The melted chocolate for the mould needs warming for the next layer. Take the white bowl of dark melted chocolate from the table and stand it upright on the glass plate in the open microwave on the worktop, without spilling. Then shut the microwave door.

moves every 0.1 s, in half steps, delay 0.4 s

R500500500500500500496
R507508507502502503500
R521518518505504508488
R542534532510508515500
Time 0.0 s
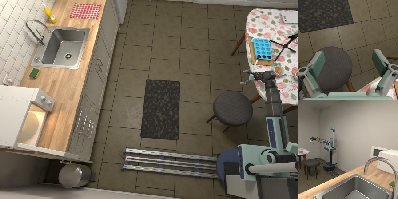C567 R701853451454580538530474592096e729815406

R562548546512512523492
R582558554516518525500
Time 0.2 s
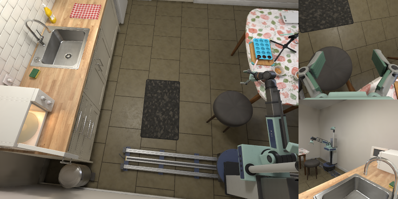C567 R701853451454580538530474592094e729815406

R599566558518522529492
R611566555520526528500
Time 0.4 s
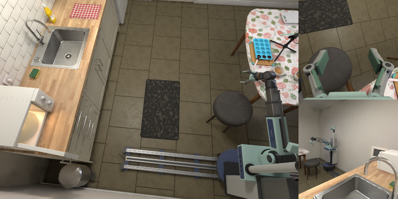C567 R702855452453579539532474591084e730816406

R620564551520530528493
R626562545519532526500
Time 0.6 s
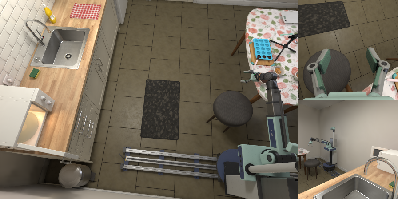C567 R707858456449574543536473589076e735821407

R629560539518534524494
R634560531518536521500
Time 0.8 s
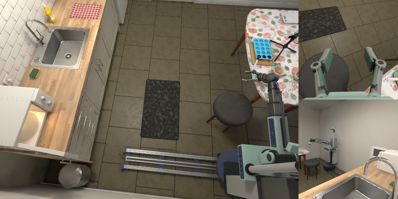C567 R714863460446568550543472586068e742828408

R634558524517536520494
R636558516516538518500
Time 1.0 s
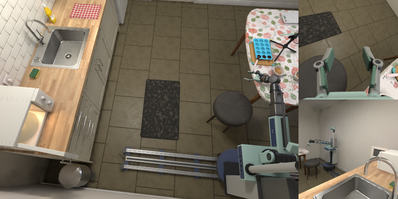C567 R724868464446561557552471580061e751835407

R637556510515538516494
R637556503512538516500
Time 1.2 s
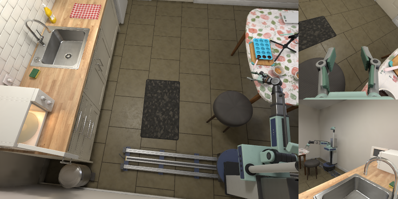C567 R734873468447555565561471574055e758843406

R638556497511540514495
R634558491509538511500
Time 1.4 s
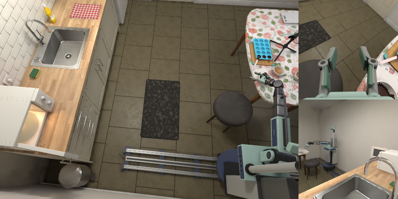C567 R744878469451549572569471566049e765849404

R625560487508536509500
R598562487507530507500
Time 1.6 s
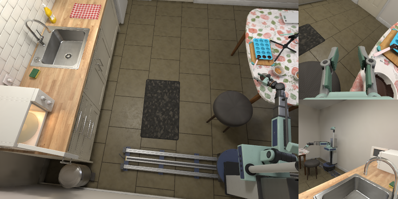C567 R755882470456543579577472558043e772856402

R564564492
R533554496
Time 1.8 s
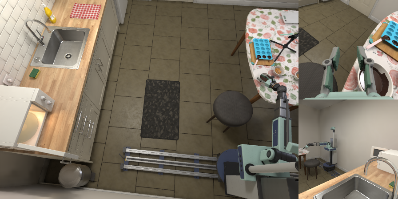C567 R765886470463539584583474549038e778861399

hold
hold
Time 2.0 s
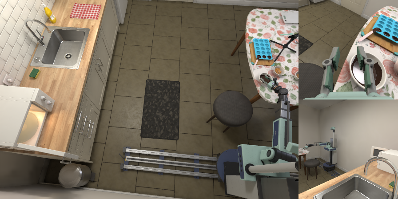C567 R775891469470536588588475540038e782866396

R500506500
hold
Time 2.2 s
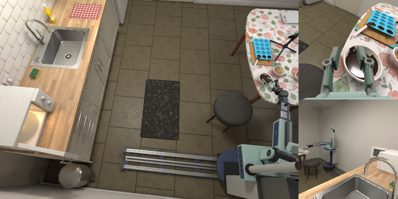C567 R780896468474534590590476535038e785872394

hold
R498504504
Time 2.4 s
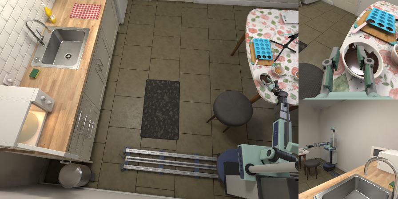C567 R781899468475534591591476534038e786875394

R493514519
R488528536
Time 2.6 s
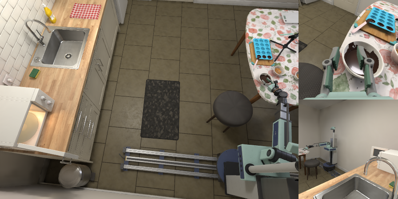C567 R781899468475534591591476534038e786875394

R484546546
R485558547
R489560535
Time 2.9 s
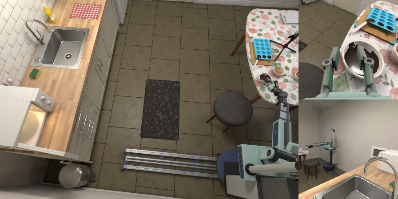C567 R781899468475534591591476534038e786875394

R493554526
R495536515
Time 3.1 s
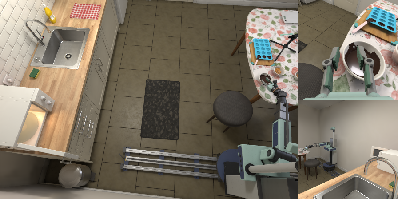C567 R780901470475535590591476534038e786877396

hold
hold
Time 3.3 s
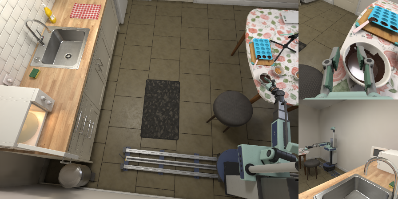C567 R779905474475534591591476534038e785880400

R500502500500500500462
R500500500
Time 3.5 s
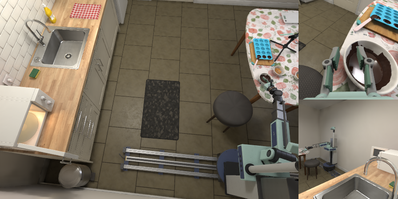C567 R778909477475534591591476534038e784884402

hold
hold
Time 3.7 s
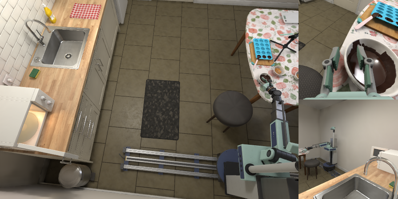C567 R778912478475534591591476534038e784886403

hold
hold
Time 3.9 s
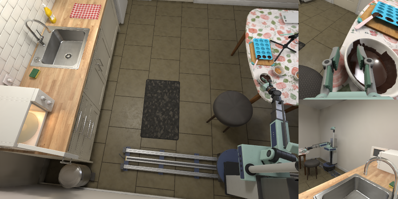C567 R778912478475534591591476534036e784886403

hold
hold
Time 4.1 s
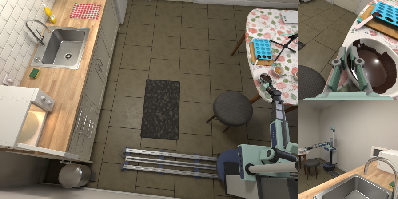C567 R778912478475534591591476534009e784886403

R500480500500500500500
R500460500
R500428500
R501404497
R497382492502498499500
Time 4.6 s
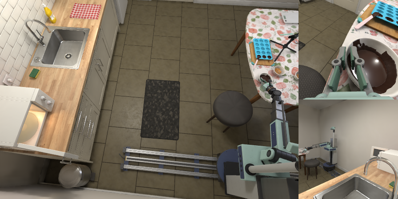C567 R778912478475535590591476534009e784886403

R495370484502496499500
R491366475502492499500
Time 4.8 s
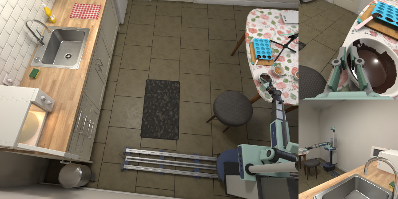C567 R778910478475535590591476534009e784885403

R487366465502488499500
R484368460502484499500
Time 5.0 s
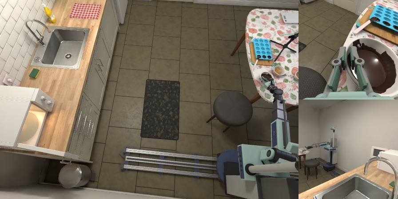C567 R778904478475535590591476534009e784879403

R484370456502482499500
R483370454502482499500
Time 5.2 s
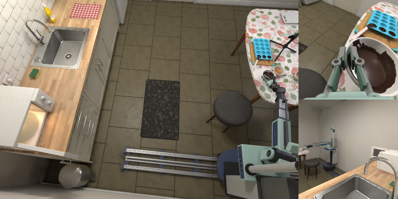C567 R778894477474535590591476535009e784871402

R483370451502482499500
R482374452502484499500
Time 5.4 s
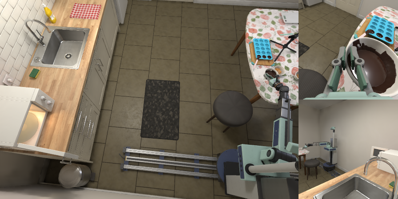C567 R777884475472535589590476537009e784862400

R484382456502484499500
R485398462502486499500
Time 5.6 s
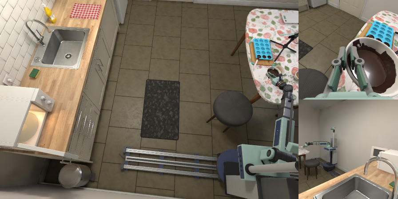C567 R775874471468535588588476542009e785854398

R488416470502488499500
R493446481
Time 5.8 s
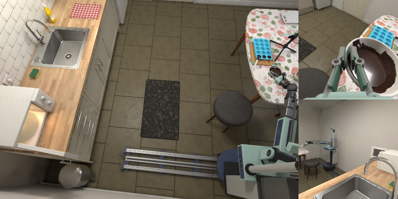C567 R774864468464535586586476546009e786846395

R496470490
R500488496
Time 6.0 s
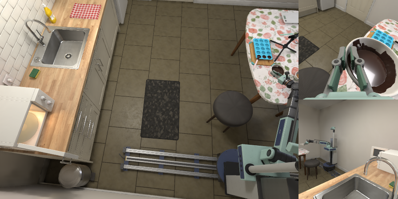C567 R773854464460535585584476549009e786838393

hold
hold
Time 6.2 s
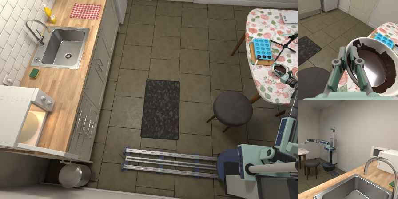C567 R772847461457535583582476552009e787832391

hold
hold
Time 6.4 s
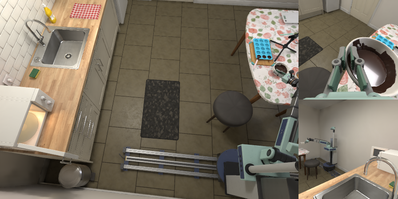C567 R771844460456535583581476553009e787829391

B500502502
B500505507
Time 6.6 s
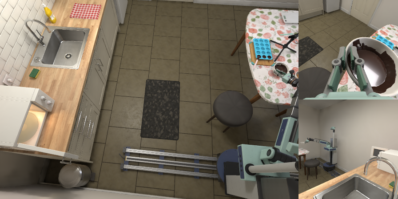C567 R771843460456535583581476554009e787829391

B500509512
B500513517
B500518522
B501522527
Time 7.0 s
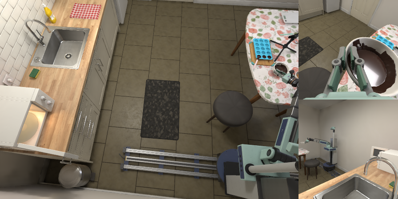C567 R771843460456535582581476554009e787829391

B502526532
B502530537
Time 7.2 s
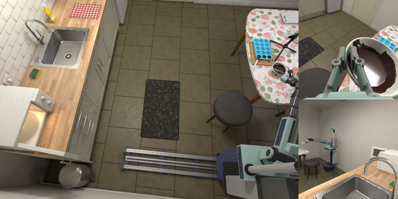C567 R766843461454535582580476555009e783829392

B503534541
B505539545
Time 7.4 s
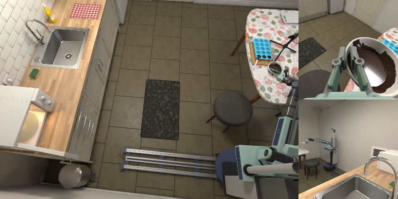C567 R757844462452535580578476557009e776829393

B506543549
B508547553
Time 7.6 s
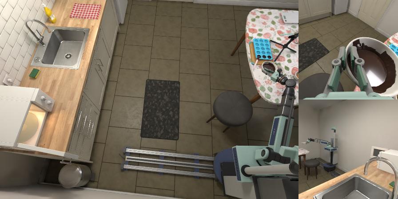C567 R743844464448535578576476561009e765829396

B512550556
B515554559
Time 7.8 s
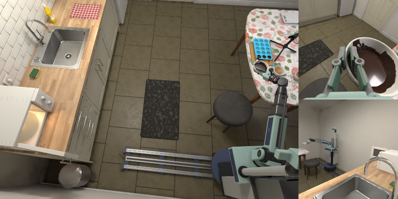C567 R724843464444535575572476565009e751829398

B518558562
B522560564
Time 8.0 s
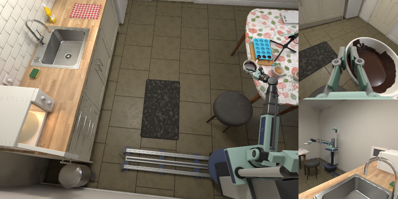C567 R702844465439535571567476570009e733829400

R500500500502500499500 B526562567
B530564569
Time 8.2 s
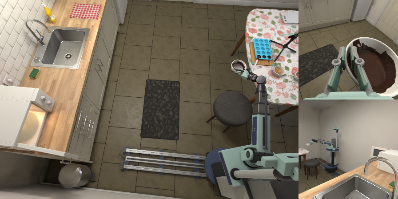C567 R676843464433535566561476575009e711829403

B534564570
R500498500 B539564571
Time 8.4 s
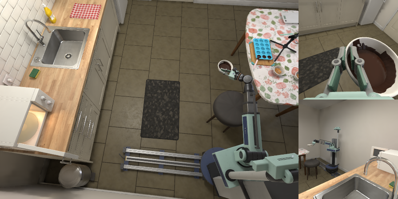C567 R646843462427535559554476581009e687829404

B543563572
B546562573
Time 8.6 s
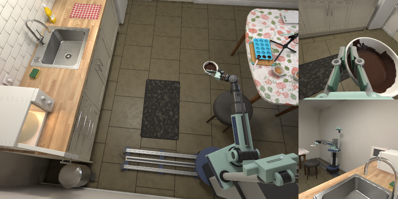C567 R614844458422535552546476585009e661829404

B549559573
B553556573
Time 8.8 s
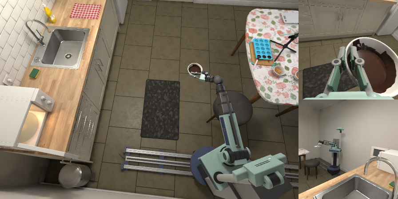C567 R580844452417535544537476590009e632829403

B555552572
B557549571
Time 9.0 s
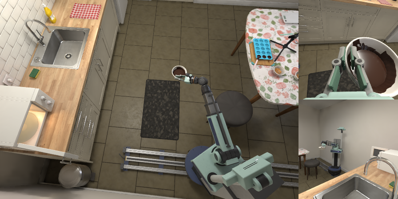C567 R546844444413535535527476593009e603829401

B558544570
B558540568
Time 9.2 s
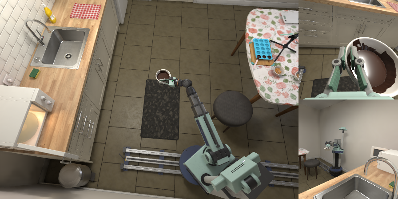C567 R513843434410535525517476595009e574829397

B557536566
B555531564
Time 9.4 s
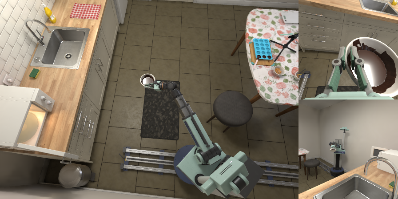C567 R481844422408535515507476597009e546829392

B554526562
B551522558
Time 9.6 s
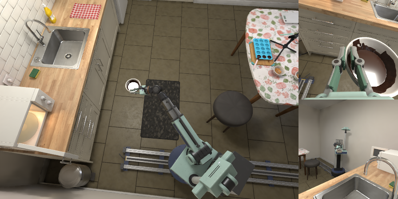C567 R452843409407535506497476597009e519829386

B548518555
B545515551
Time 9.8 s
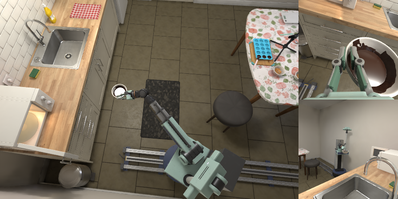C567 R426843396406535497488476596009e495829379

B541512548
B537509543
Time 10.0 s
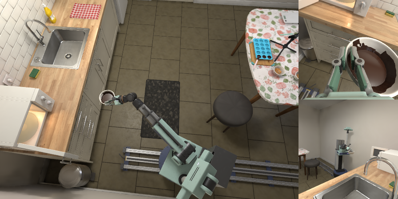C567 R403843382407535488479476595009e474829372

B533507539
B529506535
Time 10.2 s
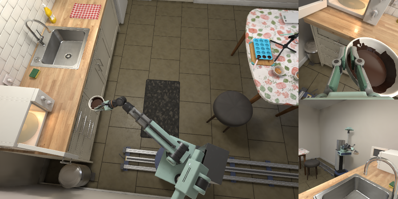C567 R385844369408535481471476593009e456829365

B525504531
B521502526
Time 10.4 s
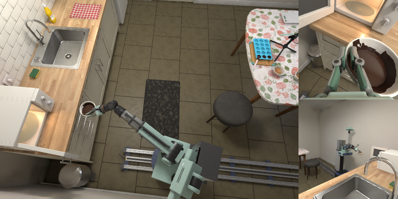C567 R370844357410535474465476590009e442829358

B517502520
B513501515
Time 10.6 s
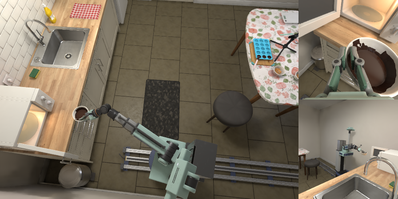C567 R359843347412535469459476588009e431829352

B508500510
B504501506
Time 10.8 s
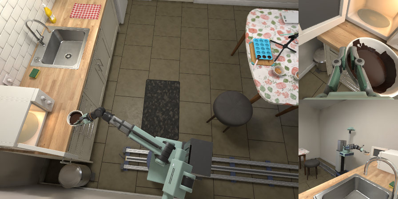C567 R351844339413535465455476586009e422829347

hold
hold
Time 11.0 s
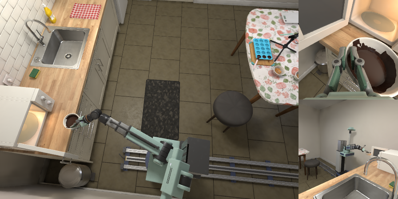C567 R346844333414535462453476585009e417829344

hold
hold
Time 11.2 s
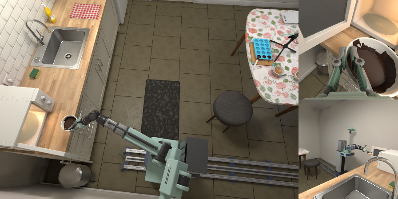C567 R343844331415535461451476584009e414829342

hold
R497498499
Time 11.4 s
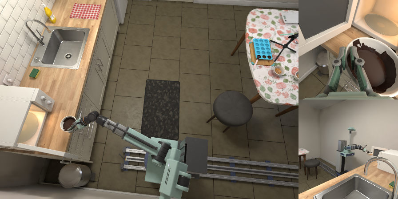C567 R343843329415535460451476584009e413829342

R476502496
R451506493
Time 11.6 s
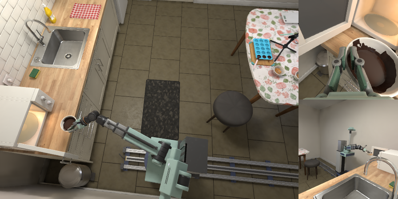C567 R343843330415535460451476584009e413829342

R417512489502500503500
R390516484
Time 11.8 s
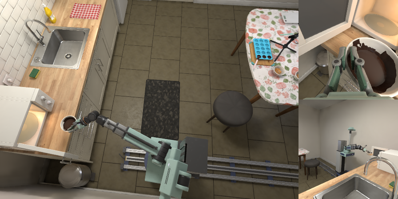C567 R343843330415535460451476584009e413829342

R372518482503502505500
R362520481
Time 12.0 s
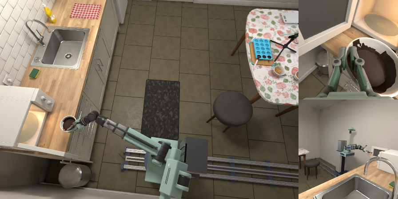C567 R341844329415535460451476584009e413829342

R358520482505502504500
R357520480505502504500
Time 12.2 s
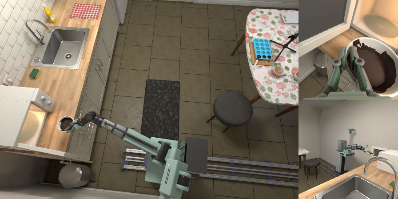C567 R335845329415535460451476584009e408830341

R356520483505502504500
R355522485503502505500
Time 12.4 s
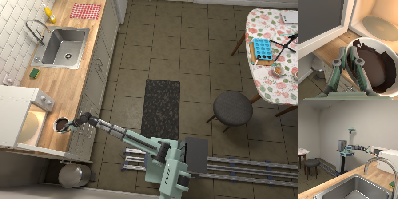C567 R325846327415534461451475584009e399831341

R354522491
R356522497503502505500
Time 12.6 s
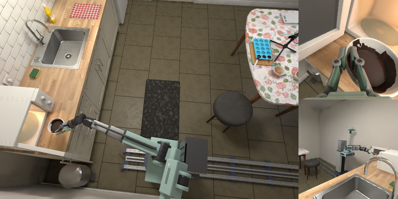C567 R314848326414533461452474584009e389833340

R356524501
R358524508503500505500
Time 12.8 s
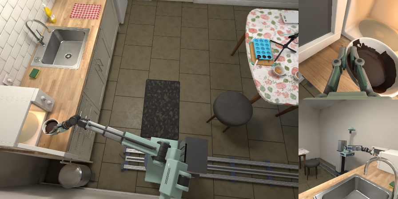C567 R302850324414533462453473584009e378834339

R360524511500500504500
R361526513500500504500
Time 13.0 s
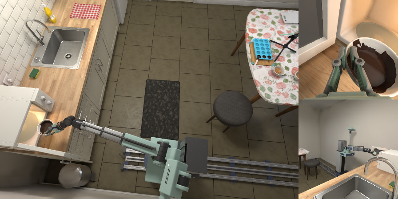C567 R291852324413532462453472584009e367836338

R370524512
R380520513
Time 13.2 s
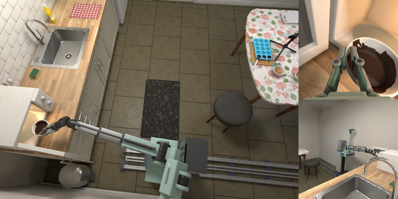C567 R280854324413532463454471584009e356838338

R393516511
R405512511502502499500
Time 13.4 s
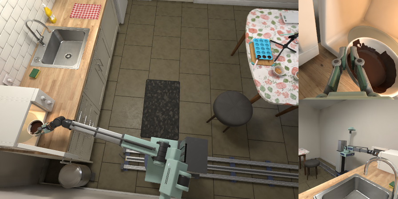C567 R269856325413531462454471584009e345840339

R418510509501500497500
R431508506501500494500
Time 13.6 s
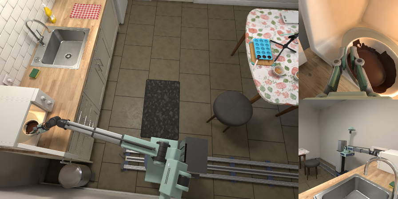C567 R258858325412530462454470584009e335842340

R449508506500500493500
R466508503500500493500
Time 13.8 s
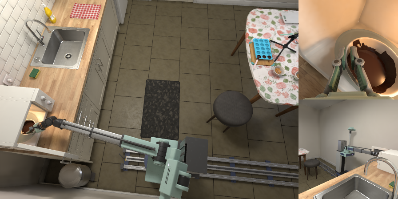C567 R250859326412530462454470584009e326843341

R482504502501500494500
hold
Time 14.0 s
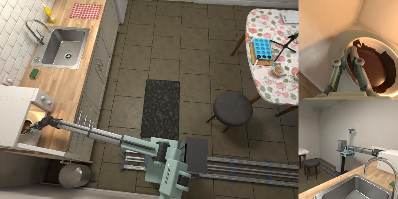C567 R243860327413531463454471584009e319844342

hold
hold
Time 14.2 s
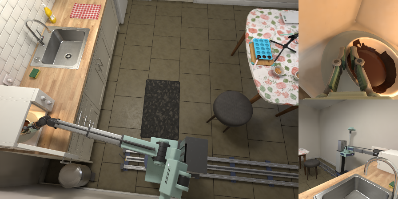C567 R239861328413533462453472584009e314844343

hold
R500502500500500500531
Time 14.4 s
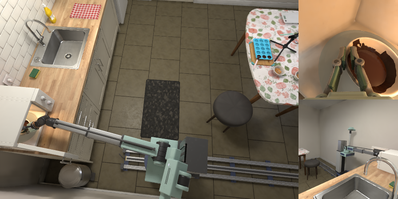C567 R238861328414535462453473584009e311843343

hold
hold
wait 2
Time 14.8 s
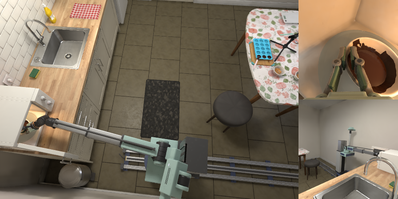C567 R238861328414535462452473584009e311843343

hold
R503496501498500504500
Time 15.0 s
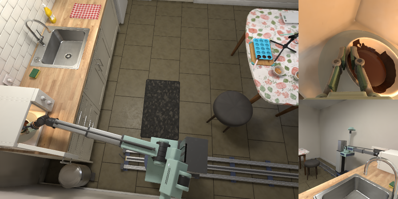C567 R238861328414535462452474584015e311843343

R507490503495498510500
R512482504489494519500
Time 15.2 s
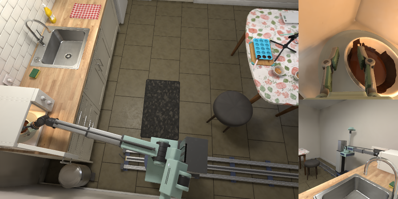C567 R238862328414535462452473584040e311843343

R516474506484490527500
R529466508482490531500
R547460510482490531500
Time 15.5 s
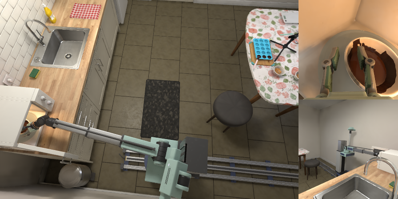C567 R238861328414535462452473584040e311843343

R575454509488494522497
R601452509495500510500
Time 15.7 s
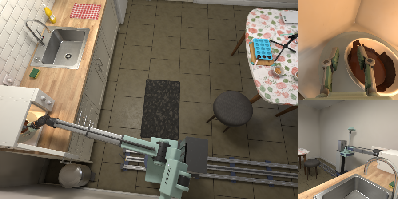C567 R239860328413530461453473584040e312844344

R621452508505508497490
R634456509513514487500
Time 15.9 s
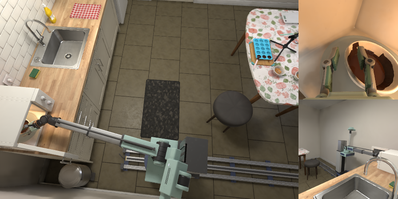C567 R240858328412522457452474584040e314847346

R639456506519518478493
R638454500520520475500
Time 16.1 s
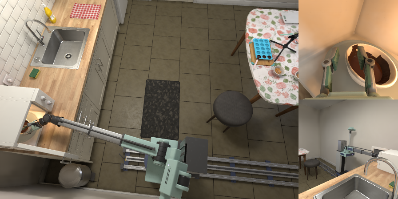C567 R245855329412513454452474584040e319848348

R634446491522520474495
R628438478520520475500
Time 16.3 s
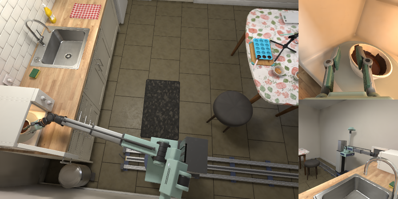C567 R253851330412513455453473584030e328845348

R621430466518518477497
R614424456518518479500
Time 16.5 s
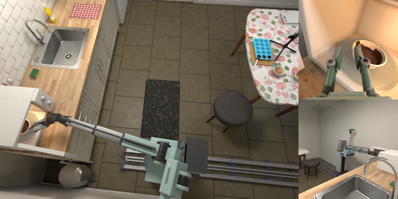C567 R264848330410519460456472585023e339839346

R607420448516516480496
R604418443514516481500
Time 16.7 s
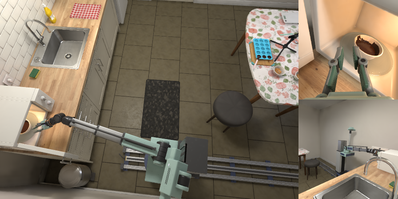C567 R275844330410527466458470586018e350832342

R604416443514516481500
R604416443515516483500
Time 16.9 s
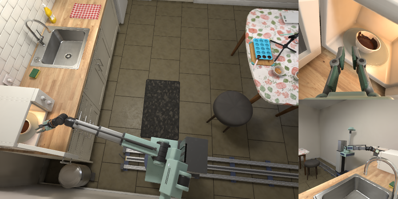C567 R284839328410534472461468586015e359824337

R603416442515514483496
R603416442515514483500
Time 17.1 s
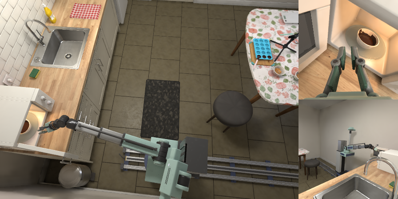C567 R293833324411540478463466586010e367816331

R601420436514514481495
R596426424513514483500
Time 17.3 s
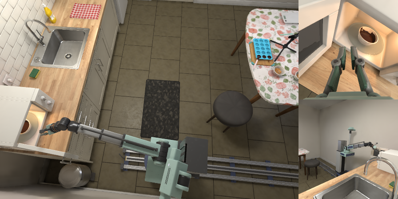C567 R301826319413546483465465587010e374808324

R588438408512514485500
R576450392510512486500
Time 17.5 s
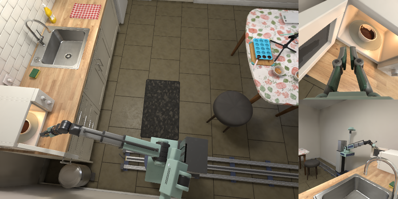C567 R309820315414550488466463586003e381800317

R561466380510510489500
R549478372508508490500
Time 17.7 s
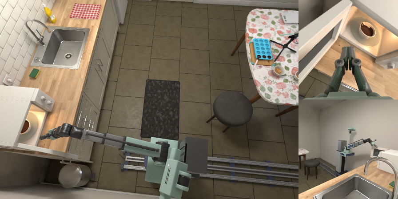C567 R317813310416554494468461586000e387793311

R537488376506506491500
R530492391506504494500
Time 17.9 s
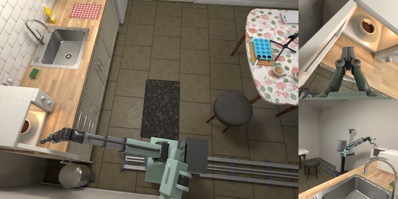C567 R324808304419558499469459586000e392787303

R520496421
R512498452
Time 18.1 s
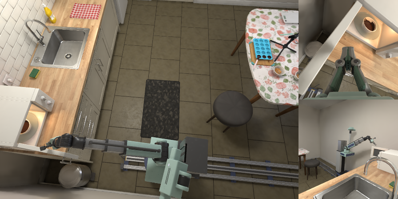C567 R330805295421561503471458586000e396783293

hold
R502500492499500498500
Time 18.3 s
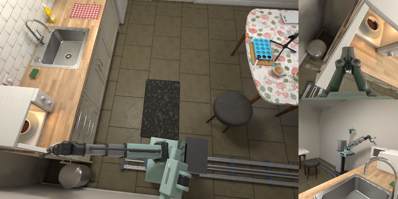C567 R333804285422563506471457586000e398781283

hold
hold
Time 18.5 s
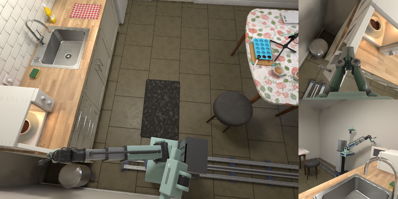C567 R335803277423564507472456585000e400780276

hold
R500526496
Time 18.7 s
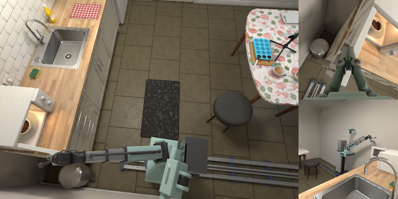C567 R336803275423564508472456585000e400780274

R496554490
R497592488
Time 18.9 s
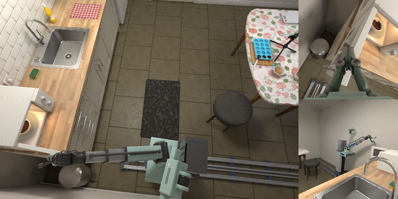C567 R336803275424564507472456585000e400780273

R500610496
R508594538498502501500
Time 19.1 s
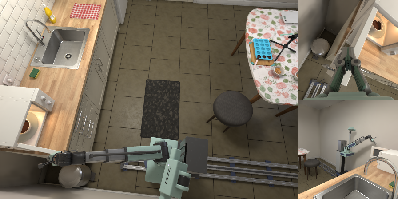C567 R336803275424564507471456585000e400780273

R513562584497504502500
R514528626494506502500
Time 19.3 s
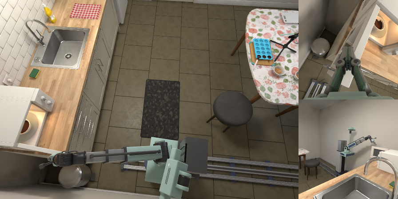C567 R335807274424564507471456585000e400782273

R508514647492506503500
R497504651490508504500
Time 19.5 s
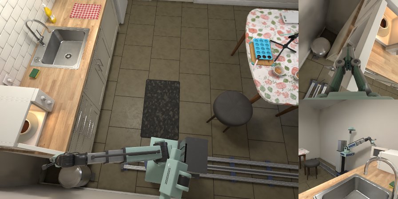C567 R335816273424564507471456585000e400789272

R486502653490508504500
R475500651490510504500
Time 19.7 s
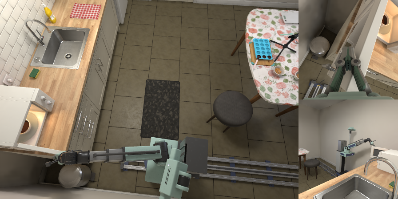C567 R336821280423564508473457586000e402795276

R463500650490510504500
R449498647490510504500
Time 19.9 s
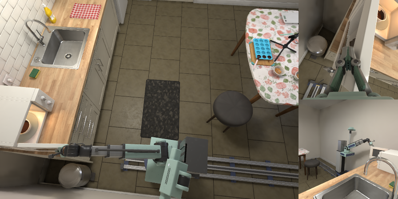C567 R337822291423564507474459587000e403797285

R436500641490508504500
R424500634490508504500
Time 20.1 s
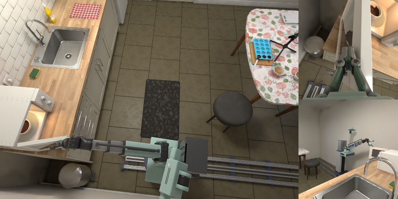C567 R336822303423563507477461589000e403797295

R413500627490508504500
R403500619489510505500
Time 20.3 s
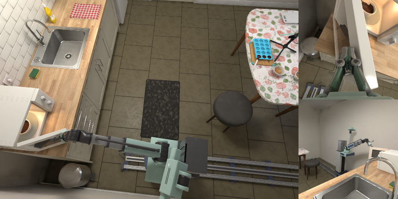C567 R333822315422562508479463591000e400797305

R392500609489510505500
R383502599489510505500
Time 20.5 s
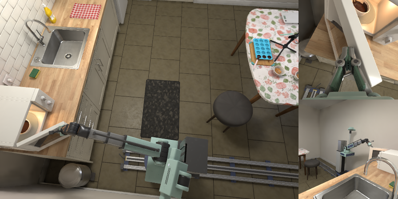C567 R328822325422562507481466592000e396797314

R376500588490510504500
R376500574490508504500
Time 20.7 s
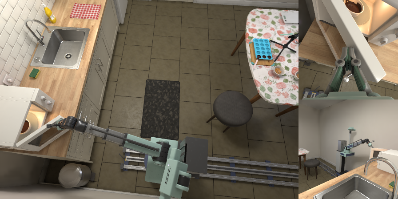C567 R321822335421561507484468593000e390797323

R379500560490508504500
R394500546492506503500
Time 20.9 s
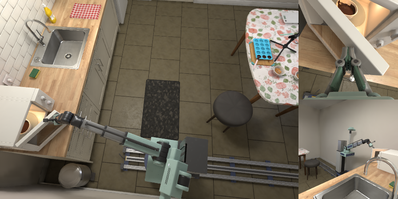C567 R313822344421561507487471595000e382797331

R407500533495506503500
R426500521497504502500
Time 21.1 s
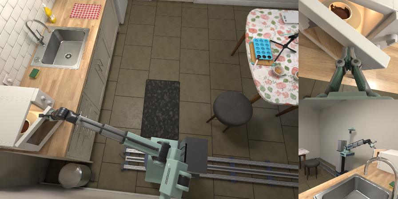C567 R303822350420560508489473596000e373797337

R442500513497502502500
R453500508
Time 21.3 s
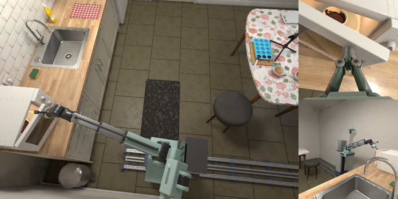C567 R294822355420560508491476597000e364796342

R462500508498502501500
R465500505498502501500
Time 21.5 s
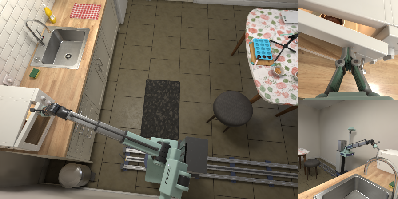C567 R286822358420559508493477597000e356796345

R465500505
R465500505
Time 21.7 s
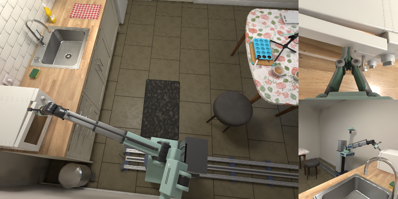C567 R282822359420559508493478597000e351796346

hold
hold
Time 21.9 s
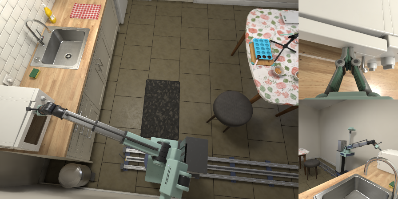C567 R280822359420559508494479597000e348796347

hold
hold
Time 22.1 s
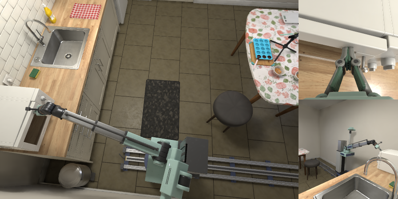C567 R280822359420560508494479598000e347796347

hold
R508494502
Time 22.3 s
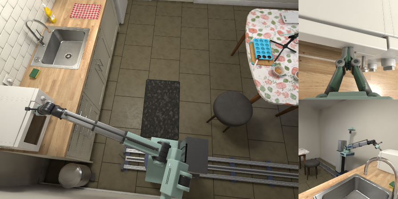C567 R279822359420560508494479598000e346796347

R537486498499500503526
R577474494
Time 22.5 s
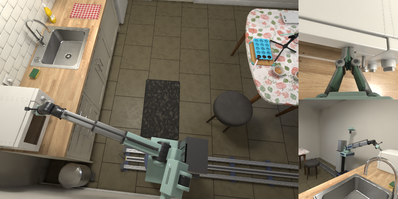C567 R278822359420560508494479598000e346796347

R614466489500500500540
R627460488500500500540
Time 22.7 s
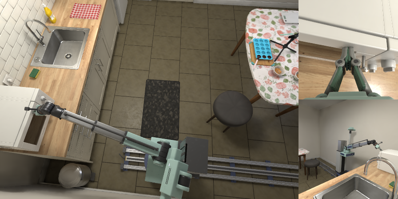C567 R278822359420560508494479598000e346796347

R627460488500500500540
R610466489500500500540
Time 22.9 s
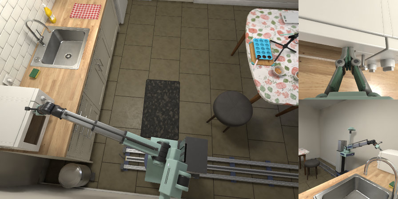C567 R280821359420559508494479598004e347795347

R587472492500500500531
R555482493
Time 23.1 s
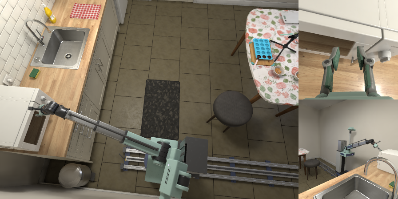C567 R289818358420559508494479598047e355794347

hold
hold
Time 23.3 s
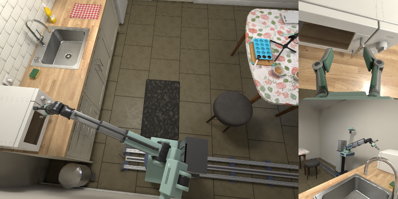C567 R299815358419559508494479598075e364791345

R503500501
hold
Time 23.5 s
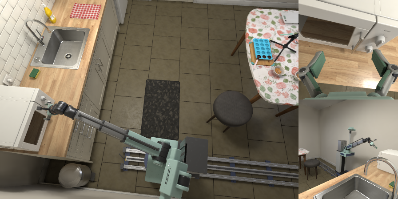C567 R306813357419559508494479598096e372789344

hold
hold
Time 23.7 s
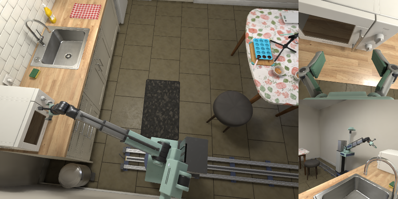C567 R308812356419559508494479598096e375789344

hold
hold
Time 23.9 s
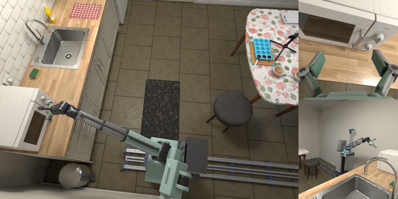C567 R308812356420559508494479598096e375788344

hold
hold
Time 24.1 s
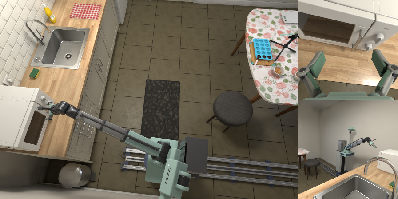C567 R308812357420559508494479598096e375788344

hold
hold
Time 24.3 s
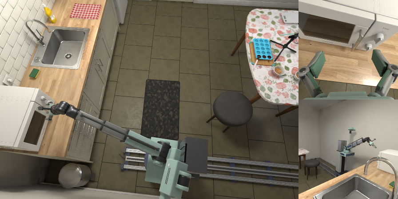C567 R308812357420559508494479598096e375788344

hold
hold
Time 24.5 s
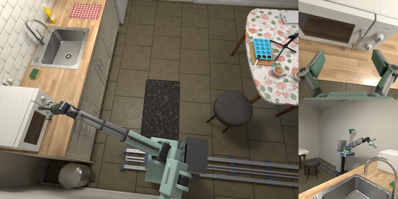C567 R308812357420559508494479598096e375788344

done
